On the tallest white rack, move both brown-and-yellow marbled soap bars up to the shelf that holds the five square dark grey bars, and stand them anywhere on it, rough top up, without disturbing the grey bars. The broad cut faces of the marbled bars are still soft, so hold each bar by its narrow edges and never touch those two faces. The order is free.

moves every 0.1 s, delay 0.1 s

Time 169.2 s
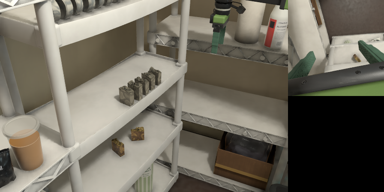C532 R582624549500600500457500410110e602557533

hold
R500502500
R500506500e500506500
R500513500e500513500
R500521500e500520500
R500529500e500526500
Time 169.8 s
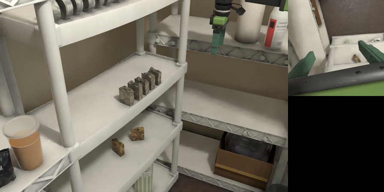C532 R582627549500600500457500410110e602560533

R500536500e500530500
R500537500e500531500
R500538500e500531500
R500537500e500531500
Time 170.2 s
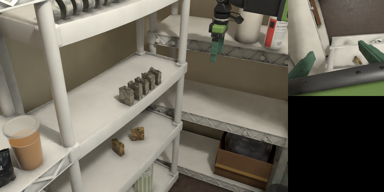C532 R582636549500600500457500410110e602568533

R500538500e500531500
R500537500e500531500
R500538500e500531500
R500538500e500531500
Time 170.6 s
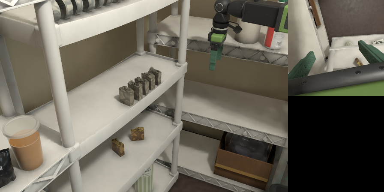C532 R582647549500600500457500410110e602580533

R500537500e500531500
R500537500e500531500
R500538500e500531500
R500536500e500531500
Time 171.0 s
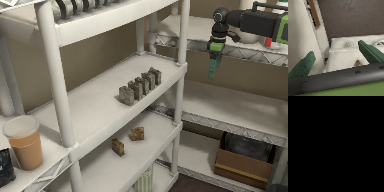C532 R582656549500600500457500410110e602588533

R499531500e500531500
R499524500e500524500
R500515500
hold
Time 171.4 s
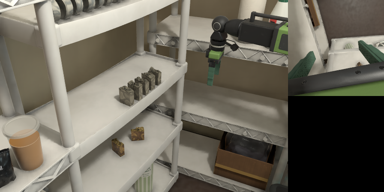C532 R582665549500600500457500410110e602598533

hold
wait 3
R500503500
R499507500e500507500
R499511500e500511500
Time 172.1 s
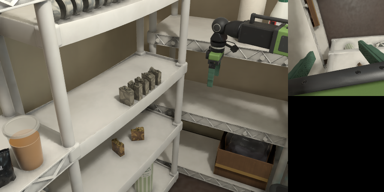C532 R582666549500600500457500410110e602599533

R500516500e500516500
R500520500e500520500
R500525500e500524500
R500529501e500528500
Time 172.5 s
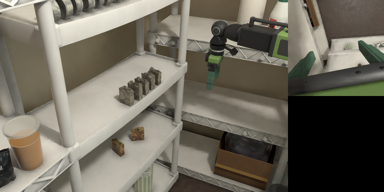C532 R582670549500600500457500410110e602603533

R500533500e500530500
R500537500e500531500
R500538500e500531500
R500538500e500531500
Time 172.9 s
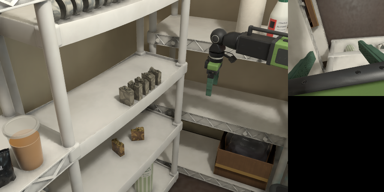C532 R582679549500600500457500410110e602612533

R500537500e500531500
R500538500e500531500
R500537500e500531500
R500537500e500531500
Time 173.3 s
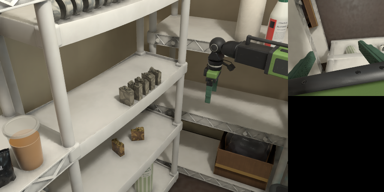C532 R582689549500600500457500410110e602622533

R500537500e500531500
R500537500e500531500
R500537500e500531500
R500538500e500531500
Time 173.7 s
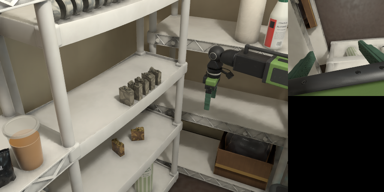C532 R582699549500600500457500410110e602632533

R500538500e500531500
R500538500e500531500
R500539500e500531500
R500537500e500531500
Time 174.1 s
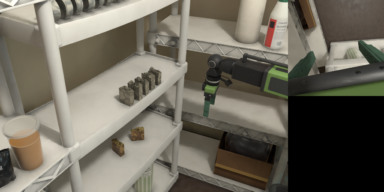C532 R582709549500600500457500410110e602642533

R500537500e500531500
R500538500e500531500
R500538500e500531500
R500538500e500531500
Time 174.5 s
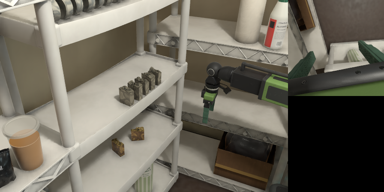C532 R582721549500600500457500410110e602655533

R500538500e500531500
R500537500e500531500
R500538500e500531500
R499537500e500531500
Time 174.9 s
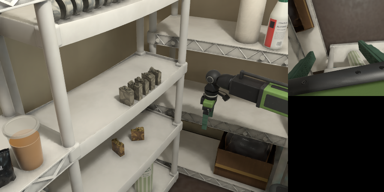C532 R582729549500600500457500410110e602662533

R499538501e500531500
R500538500e500531500
R500537500e500531500
R500537500e500531500
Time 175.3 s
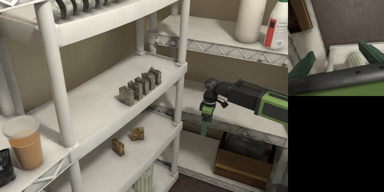C532 R582741549500600500457500410110e602675533

R500538500e500531500
R500538500e500531500
R500537500e500531500
R500536500e500531500
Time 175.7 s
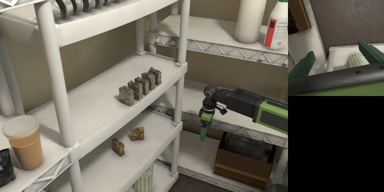C532 R582749549500600500457500410110e602682533

R500533500e500531500
R500528500e500528500
R500522500e500522500
R500515500e500515500
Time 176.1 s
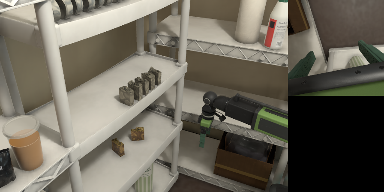C532 R582759549500600500457500410110e602692533

R500509500e500510500
hold
hold
hold
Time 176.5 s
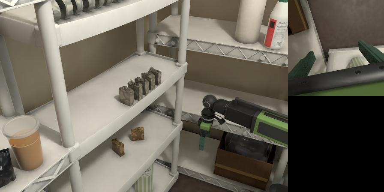C532 R582763549500600500457500410110e602696533

hold
R488500497503503503500
R475499494507507506500
R462498490511510509500
R455496488513512511500
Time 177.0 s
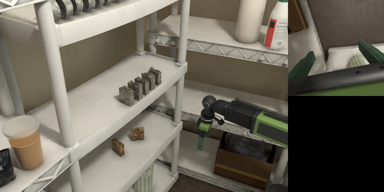C532 R580763549498600502454501411110e601696531

R451494487514513513500
R449491486513513514500
R447489486513513515500
R446486486513513515500
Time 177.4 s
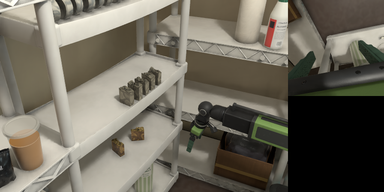C532 R563761544486597520440508420110e593696516

R444484487512514516500
R442482488512514516500
R439481489511514516500
R437481491510514515500
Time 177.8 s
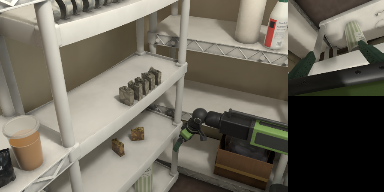C532 R548757541476591534429507430110e586696507

R437482493508514514500
R439484495507513512500
R444488498505512509500
R452491500503510507500
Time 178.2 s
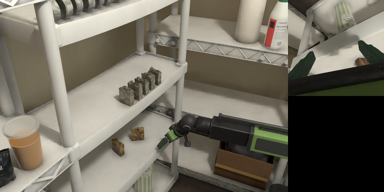C532 R526752539470582548417502444110e568696497

R467495501
hold
R493498500
hold
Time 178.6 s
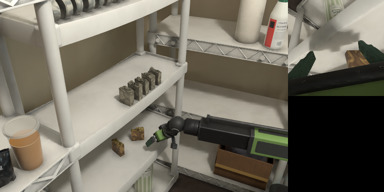C532 R516750539470580551414499450110e560696496

hold
hold
R484499505500504501500
R469498510500508502500
R455500515499512502500
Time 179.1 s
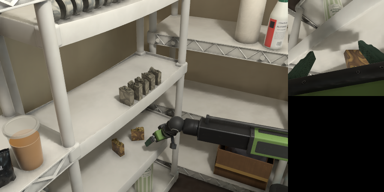C532 R515750539469580552413499450110e559696496

R451503517497514500500
R454505517496514499500
R461506515496512498500
R474505511497508499500
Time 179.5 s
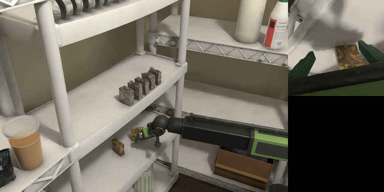C532 R499751545477581554407497465110e536696502

hold
R495501503499502500500
hold
hold
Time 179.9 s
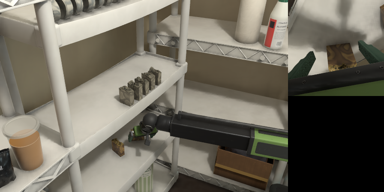C532 R494752547481583553405497470110e531696503

hold
R494502508498504499500
R489505517497508497500
R488507524495511496500
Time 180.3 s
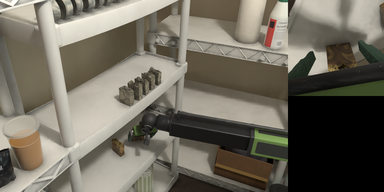C532 R494752548482583553404498472110e530696504

R490507526495512497500
R494506523495511498500
R496505518495508499500
R498504511
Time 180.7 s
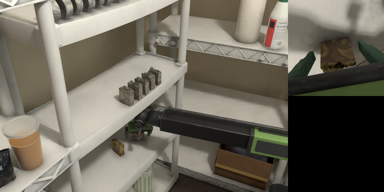C532 R491754555491586550401500484110e521696513

hold
R500501502499501500500
hold
hold
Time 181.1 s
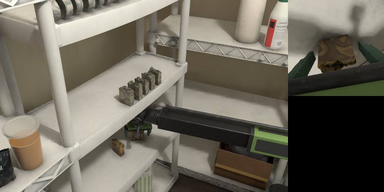C532 R490755557493588548401499487110e519696517

R500500500500500500460
R500500500500500500460
R500500500500500500460
R500500500500500500473
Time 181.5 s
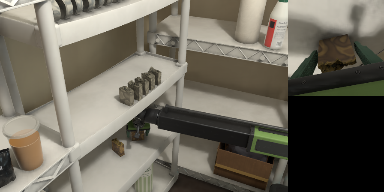C532 R490755557493588548401499487076e518696517

hold
hold
R500499499501500500500
R500496496503498500492
R501491491507496501500
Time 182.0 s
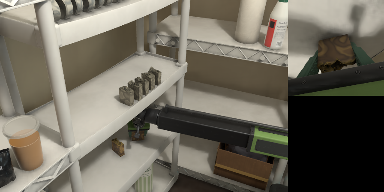C532 R490755557493588548401499487070e519696516

R503485482511492502500
R504481471514490502500
R507480456514488502500
R508482442512487501500
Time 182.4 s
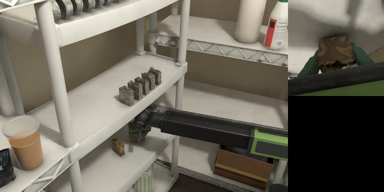C532 R491752553489583555402500480070e522696508

R510486432509486501500
R511490428506487500500
R512494426504488500500
R512496425502488500500
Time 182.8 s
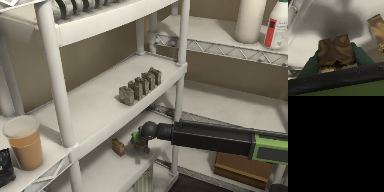C532 R494747534479575562406502466070e532696486

R512498424501488500500
R512499424500489500500
R512499426500489500500
R512499429500490500500
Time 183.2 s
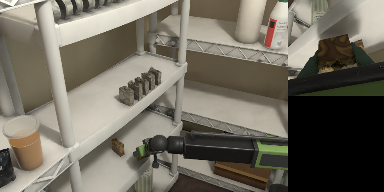C532 R497746510471574561411502455070e542696466

R511499436500491500500
R509500445500492499500
R506500463
R503500479
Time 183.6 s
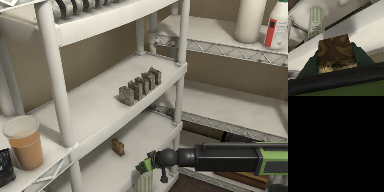C532 R501745489465573558416502446070e549696450

hold
R500500497500499500500
hold
hold
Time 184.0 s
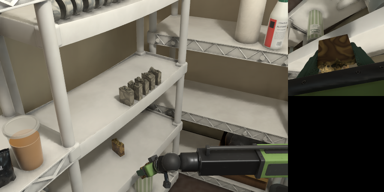C532 R501746484463573557418503444070e551696446

hold
R500498500
R500495500e500495500
R500491500e500491500
R500486500e500486500
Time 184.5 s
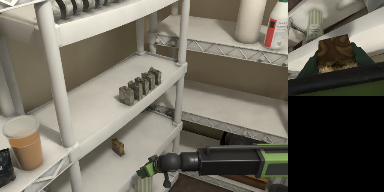C532 R501745484463573557418503443070e551696446

R500481500e500481500
R500476500e500477500
R500472500e501473500
R500468500e501471499
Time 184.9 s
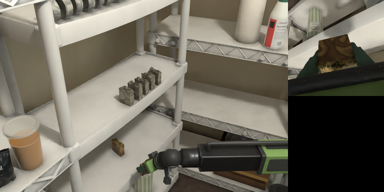C532 R501739484463573557418503443070e551691446

R500465500e502470498
R500462500e503469497
R500463500e502469498
R500464500e502469499
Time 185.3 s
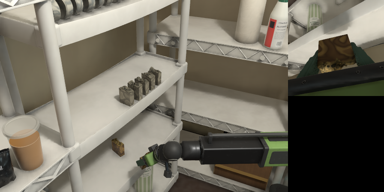C532 R501727484463572558418503443070e551679445

R500466500e501469500
R500465500e501469500
R500465500e501469500
R500465500e501469500
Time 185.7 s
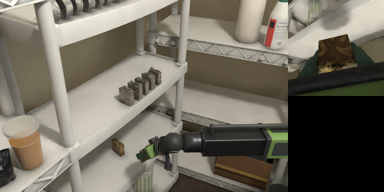C532 R501717484463572558418503443070e552669445

R500466500e501469500
R500466500e501469500
R500466500e501469500
R500465500e501469500
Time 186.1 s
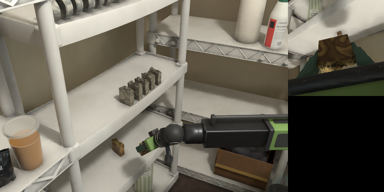C532 R501707484463572558418503443070e551659445

R500465500e501469499
R500466500e501469500
R500466500e501469500
R500466500e501469500
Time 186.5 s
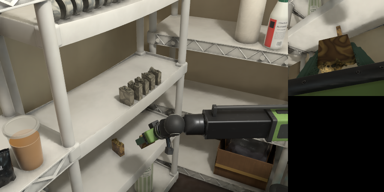C532 R501698484463572558418503443070e551651445

R500465500e501469500
R500465500e501469499
R500465500e501469499
R500466500e501469500
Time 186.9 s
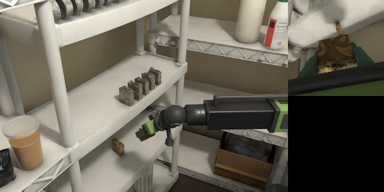C532 R501688484463572558418503443070e551641445

R501466500e501469500
R501465500e501469500
R500466500e501469500
R500466500e500469500
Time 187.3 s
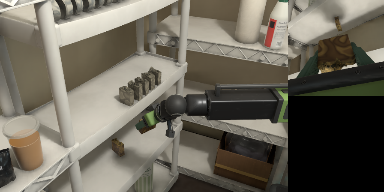C532 R502678484463572558418503443070e552631445

R500466500e500469500
R500465500e501469500
R500465500e501469499
R500466500e500469500
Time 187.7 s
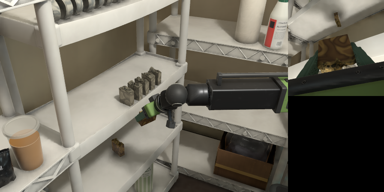C532 R501668484463572558418503443070e552621445

R500466500e500469500
R500467500e500469500
R500468500e499469501
R500471500e498469502
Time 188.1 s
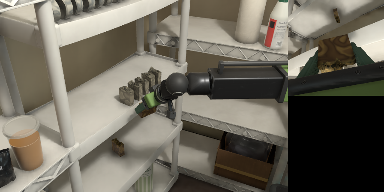C532 R501657484463572558418503443070e551609445

R500476500e499473502
R500481500e499479502
R500487500e499486501
R500491500e500491501
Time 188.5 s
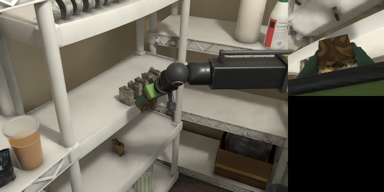C532 R501651484463573557418503443070e551603446

hold
R500498500
hold
hold
R486499492500498501500
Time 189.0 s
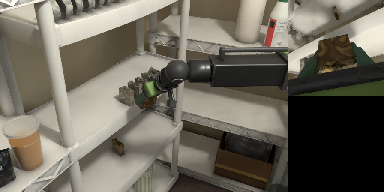C532 R501650484463573557418503443070e551600446

R471498484500495501500
R454497477501492502500
R442497475501490502500
R435498480500488501500
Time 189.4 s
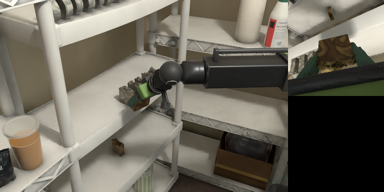C532 R492649479460573556421502439070e546600443

R430500489499487500500
R431506501497486498500
R435512511494486495500
R447518516491487492500
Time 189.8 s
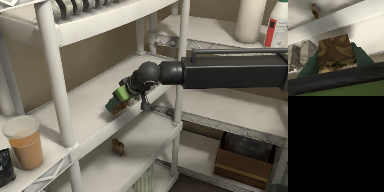C532 R471650476453574549430503429070e530600443

R459520515490488490500
R472519513490490490500
R481517509491492491500
R487513507492494492500
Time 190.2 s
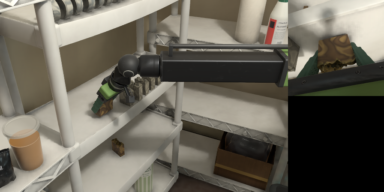C532 R458656480456583535439502421070e514600454

R491510504494495494500
R495506502496497496500
hold
hold
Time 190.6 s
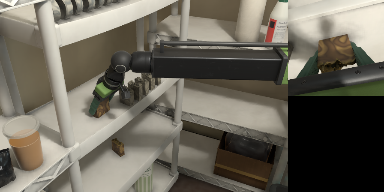C532 R455659482460587527443500418070e507600461

hold
hold
R499501501500500500540
hold
hold
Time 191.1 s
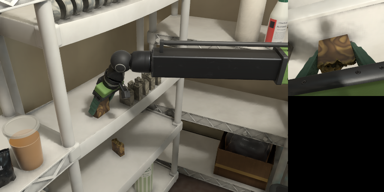C532 R455659482460588527443500418086e507600462

hold
hold
hold
R504499497501499501500
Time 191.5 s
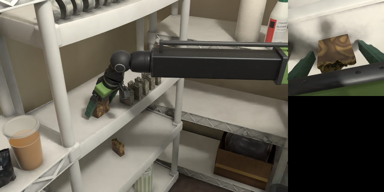C532 R455659482460588527443500418110e507600462

R511496492502498503500
R521492484504495506500
R530488477506492508500
R538484472507489510500
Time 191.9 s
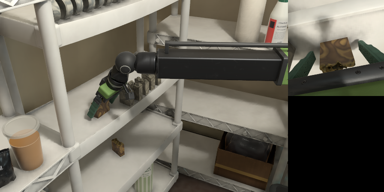C532 R459658479456586528446500416110e511600460

R544481469509485512500
R547479472509482512500
R548478478510480512500
R547477488510479511500
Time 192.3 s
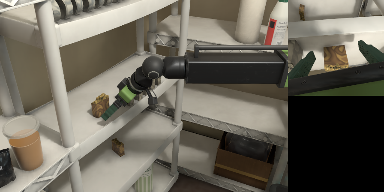C532 R472652470442577527460502408110e533601452

R547477497510479511500
R547477508511479511500
R546478518511479510500
R545478525512480510500
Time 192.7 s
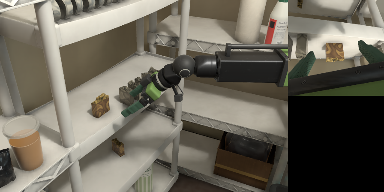C532 R489644470427565519484511402110e563600456

R543478529512481510500
R539478530511482510500
R535480529510484509500
R527484524508488507500
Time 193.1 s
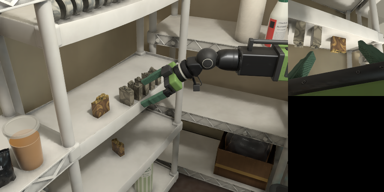C532 R502637479417555510503522402110e582600468

hold
hold
hold
hold
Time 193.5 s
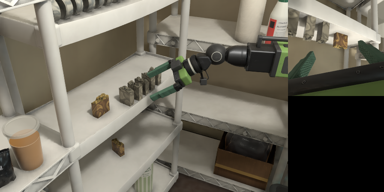C532 R506635482415552508507526404110e587600472

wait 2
R500501500
R500507500e501508499
R500516500e500516500
R500526500e499524500
R500534500e498529500
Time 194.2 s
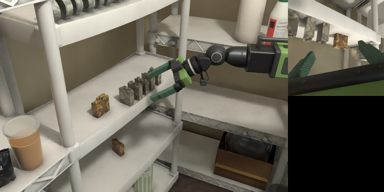C532 R506637482415552508507526404110e587602472

R500537500e498531500
R500536500e498531500
R500534500e499531500
R500533500e500531500
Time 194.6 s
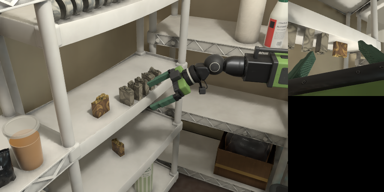C532 R506648482416553508508526404110e587614472

R500531500e501531500
R500527500e503531499
R500518500e502522500
Re502512500
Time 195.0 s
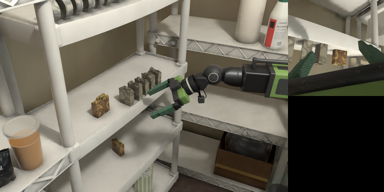C532 R506657482415553508508526404110e587621472

hold
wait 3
R500502500e500503500
R500506500e500507500
R500510500e500511500
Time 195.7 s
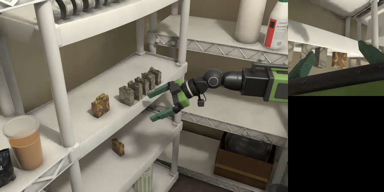C532 R506659482415552508507526404110e587625472

R500515500e500516500
R500519500e500520500
R500524500e500524500
R500528500e500527500
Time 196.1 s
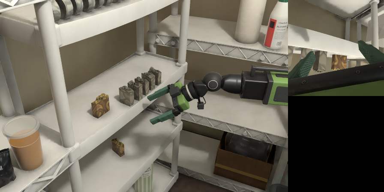C532 R506664482415552508507526404110e587630472

R500532500e499529500
R500536500e498531500
R500536500e498531500
R500536500e498531500
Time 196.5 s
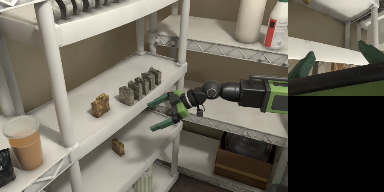C532 R506672482415552508508526404110e587637472

R500535500e499531500
R500533500e499531500
R500534500e499531500
R500533500e499531500
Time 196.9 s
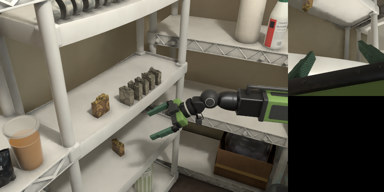C532 R506684482416553508508526404110e587650472

R500533500e499531500
R500533501e499531500
R500534501e499531500
R500534501e499531500
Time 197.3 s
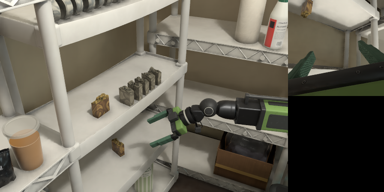C532 R506693482416553508508526404110e587657472

R500534500e499531500
R500534500e499531500
R500533500e500531499
R499533500e499531499
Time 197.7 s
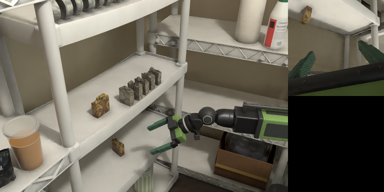C532 R506703482416553508508526404110e587667472

R499533500e499531499
R500534500e499531500
R500534500e500531500
R500534500e500531500
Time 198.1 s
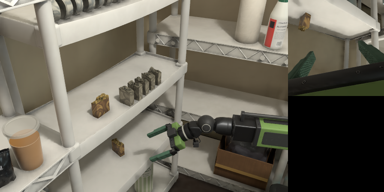C532 R506713482416553508508526404110e587677472

R500534500e500531500
R500533500e500531500
R500533500e500531499
R500534500e500531500
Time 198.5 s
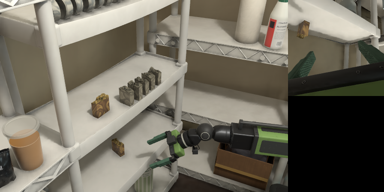C532 R506724482416553508508526404110e587690472

R500533500e500531499
R500533500e500531500
R500534500e500531500
R500533500e500531500
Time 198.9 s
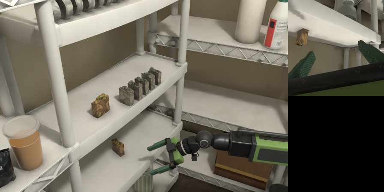C532 R506733482416553508508526404110e587697472

R500534500e500531500
R500534500e500531500
R500534500e500531500
R500532500e500531500
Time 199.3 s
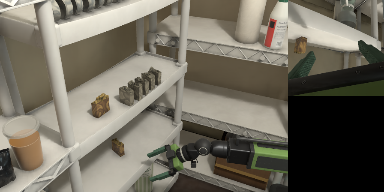C532 R506744482416553508508526404110e587710472

R500529500e502531499
R500525500e503530499
R500521500e502524499
R500515500e501517500
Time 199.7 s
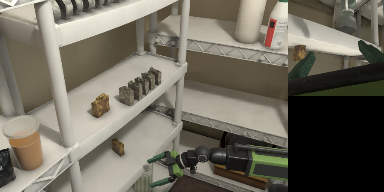C532 R506752482415552508508526404110e587717472

R500510500e501512500
Re501506500
hold
R500501500
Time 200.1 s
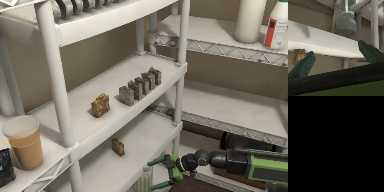C532 R506756482415552508507526404110e587721472

hold
hold
R497496515498497503500
R494492531496495505500
R490488547493492507500
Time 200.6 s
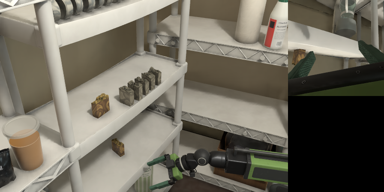C532 R505756484414551506509526404110e587721473

R487485555492491507500
R483484558491490507500
R480484556491490507500
R479485550492490506500
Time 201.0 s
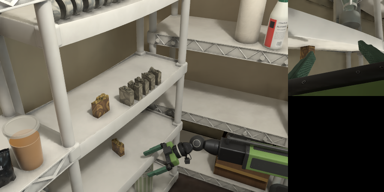C532 R501751503411544492518517403110e583722499

R480487541494491505500
R485491528496494503500
hold
hold
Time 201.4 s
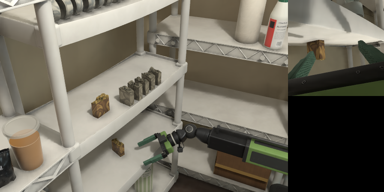C532 R496749513410540482524513404110e579722512

hold
hold
R490495508498497501500
R480491517495494503500
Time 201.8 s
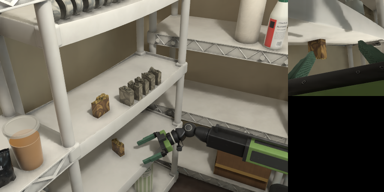C532 R495748514410539481525512404110e577722515

R469487526493490504500
R462485531492488505500
R460487532493487504500
R459490529496488503500
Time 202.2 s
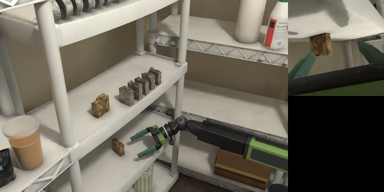C532 R486745521411534470534507406110e569722526

R463497524499489501500
R467502517501490499500
R477504511502492498500
hold
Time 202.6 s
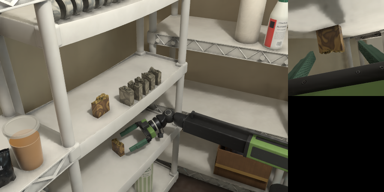C532 R473744529416533458546506412110e551722544

hold
hold
hold
R490506499503496498500
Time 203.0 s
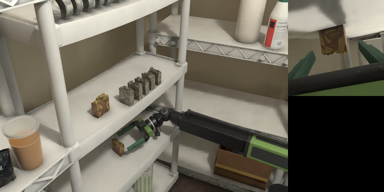C532 R472744530417534456548506413110e549722546

R481513497506492496500
R474517491508489495500
R475517486508488495500
R478515483507489496500
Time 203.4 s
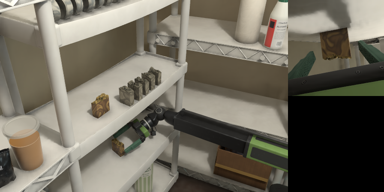C532 R467748528422539452555509417110e542722547

R483512484507491497500
R489508489
hold
hold
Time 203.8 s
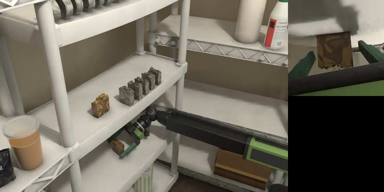C532 R462752524427545448563512423110e532722547

hold
hold
R500500500500500500460
R500499500500500500460
R500499500500500500460
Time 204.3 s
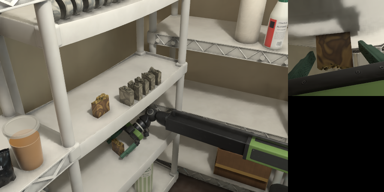C532 R461752524428545448563513424108e532722546

R500500500500500500460
R500500500500500500460
R499500500500500500490
R500499499500500500490
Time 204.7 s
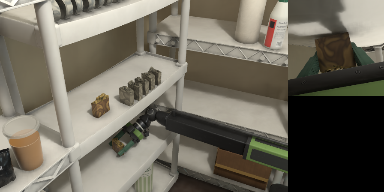C532 R461752524428545448563513423070e532722546

R501495496498502501490
R503489491496504503500
R506482483492507505500
R510478475490510505500
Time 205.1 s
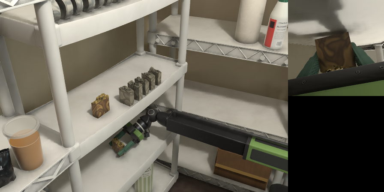C532 R462750522426542448561512422070e533722545

R515478464489512505500
R519482455490513503500
R522488448492513501500
R523494444494513500500
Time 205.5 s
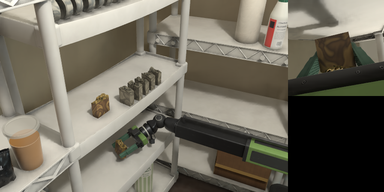C532 R466744511418533454550505414070e542722533

R524498444497512499500
R524500443498512498500
R523502443499511498500
R523502443499512498500
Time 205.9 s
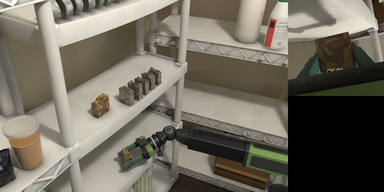C532 R473743493412533465538501407070e554722510

R523503444500511499500
R523502445500511499500
R522502447501511500500
R520501449500511500500
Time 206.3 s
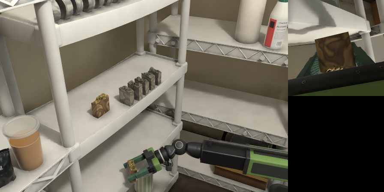C532 R480744475409534476526500403070e564721488

R518500454500510500500
R516499461500508501500
R511499473
R506499485
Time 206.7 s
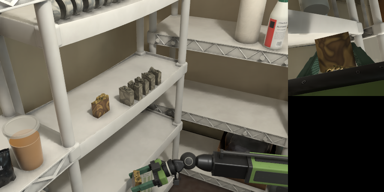C532 R486744461407534486515501401070e572721469

hold
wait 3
R500499500
R500497500
R500493500e501494499
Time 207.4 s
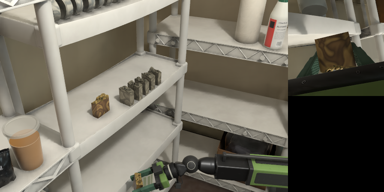C532 R487744459407534487514501401070e574721465

R500488500e501489499
R500483500e500483499
R500479500e500479499
R500475500e501475499
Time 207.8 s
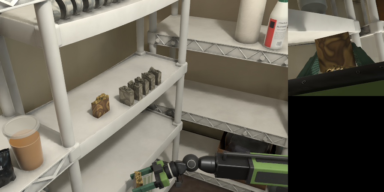C532 R487741459407534487514501401070e574719465

R500470500500501500500e501473499
R500466500e502470499
R500462500e502469500
R500463500e502469500
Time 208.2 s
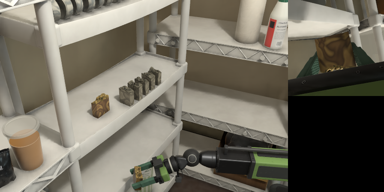C532 R487733459407533487514501401070e574710464

R500464500e501469501
R500464500e501469501
R500466500e501469501
R500467500e500469501
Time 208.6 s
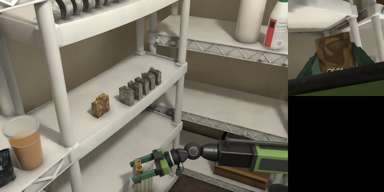C532 R487722459406532487514501401070e574700464

R500467500e500469501
R500465500e501469501
R500467500e501469501
R500466500e501469501
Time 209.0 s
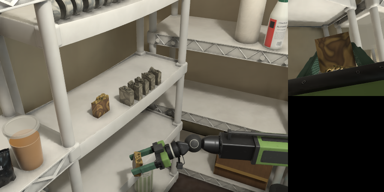C532 R487712459406532487514501401070e574690464

R500467500e500469501
R500466500e501469501
R500465500e501469501
R500465500e501469501
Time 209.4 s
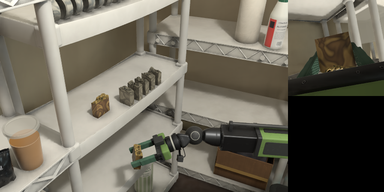C532 R487701459406532487514501401070e574678464

R500465500e501469501
R500467500e500469501
R500467500e500469501
R500467500e500469501
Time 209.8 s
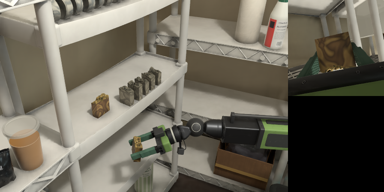C532 R487692459406532487514501401070e575670464

R500467500e501469501
R501465500e501469501
R501466500e501469501
R500466500e501469501
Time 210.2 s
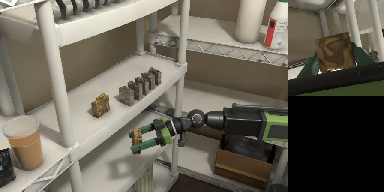C532 R487681459406532487514501401070e575658464

R500466500e500469501
R500466500e500469501
R500465500e500469501
R500467500e500469501
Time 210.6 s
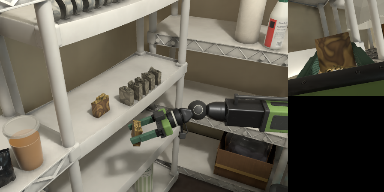C532 R487671459406532487514501401070e575648464

R500466500e500469501
R500466500e500469501
R500466500e500469501
R500468500e500469501
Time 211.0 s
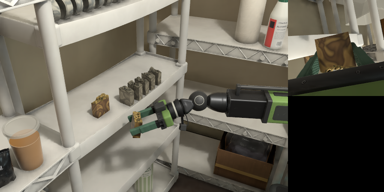C532 R487662459406532487514501401070e575640464

R500471500e499469501
R500475500e499472501
R500480500e499478501
R500486500e499485501
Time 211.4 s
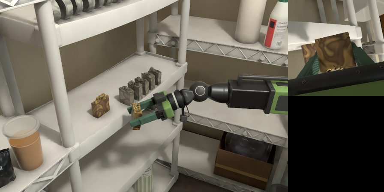C532 R487652459407533487514501401070e574629464

R500491500e500491501
hold
hold
hold
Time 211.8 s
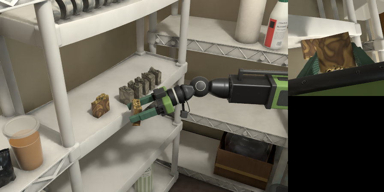C532 R487649459407534487514501401070e574627464

hold
R485499497500503500500
R469499493500507501500
R451498489500512501500
R441496487499515502500
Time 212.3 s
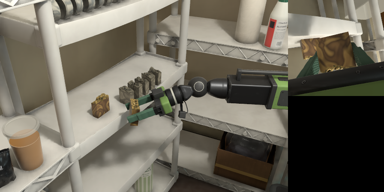C532 R483649458406534490511501401070e571626462

R435495487499517502500
R431494487498518503500
R429495490498518502500
R430497496497518502500
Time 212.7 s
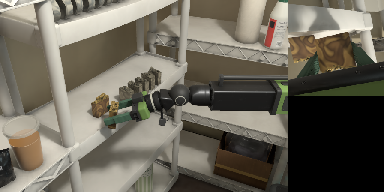C532 R464649455406533505494500400070e552626451

R436504502498516498500
R445512506498515495500
R458518507498512492500
R470521506499509490500
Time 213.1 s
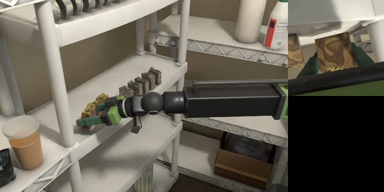C532 R444650454408534521477498403070e530626441

R481520504499506490500
R488517502500504492500
R493511501
R496506500500501497500
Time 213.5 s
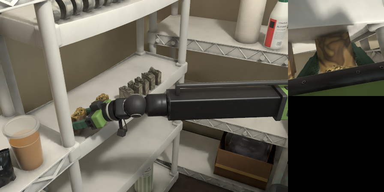C532 R435656456415544528468499405070e517626438

hold
hold
hold
R499502501500501499540
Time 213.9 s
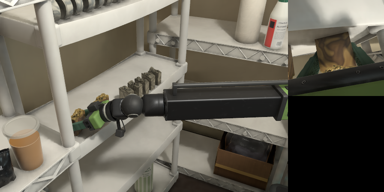C532 R435657456416545529468500405070e516626438

hold
R499501500500500500500
hold
hold
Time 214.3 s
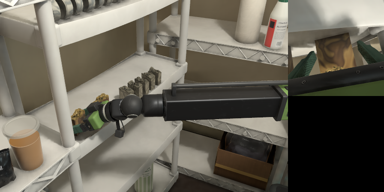C532 R435657456416546529467500406110e516627438

hold
R505498499500501501500
R513496497499502503500
R524492493498504505500
R535489490497506507500
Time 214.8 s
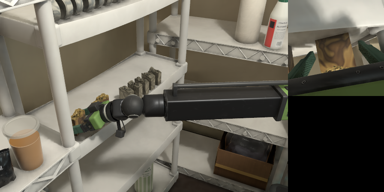C532 R437656455416545530466499406110e519626436

R545487487496507508500
R552486485495509509500
R558486484495509509500
R561488484496510508500
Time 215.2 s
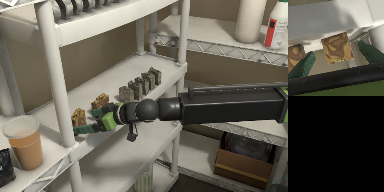C532 R448653452415540533461493408110e530626432

R563493484497510505500
R563500484499511500500
R557509484501510495500
R547517485504509489500
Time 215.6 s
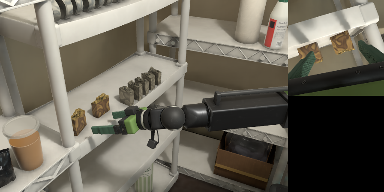C532 R468651447416536541452486413110e549626423

R533522486504507485500
R520525487504504484500
R511521490503502486500
R505514494501501491500
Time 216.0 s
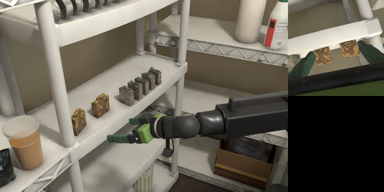C532 R481657442426545549444497417110e555626414

hold
hold
hold
hold
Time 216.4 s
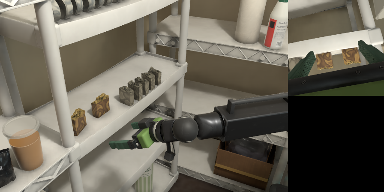C532 R481659441428549550443501418110e554626413

hold
hold
hold
hold
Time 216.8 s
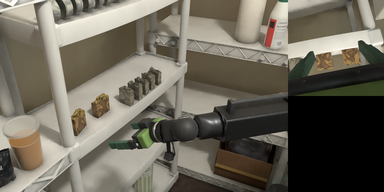C532 R481659440429549550443501418110e554626413

hold
hold
hold
hold
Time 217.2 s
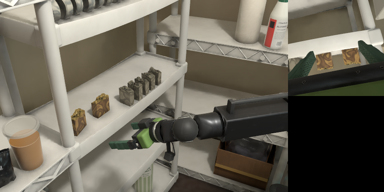C532 R481659441429549550443501418110e554626413

done
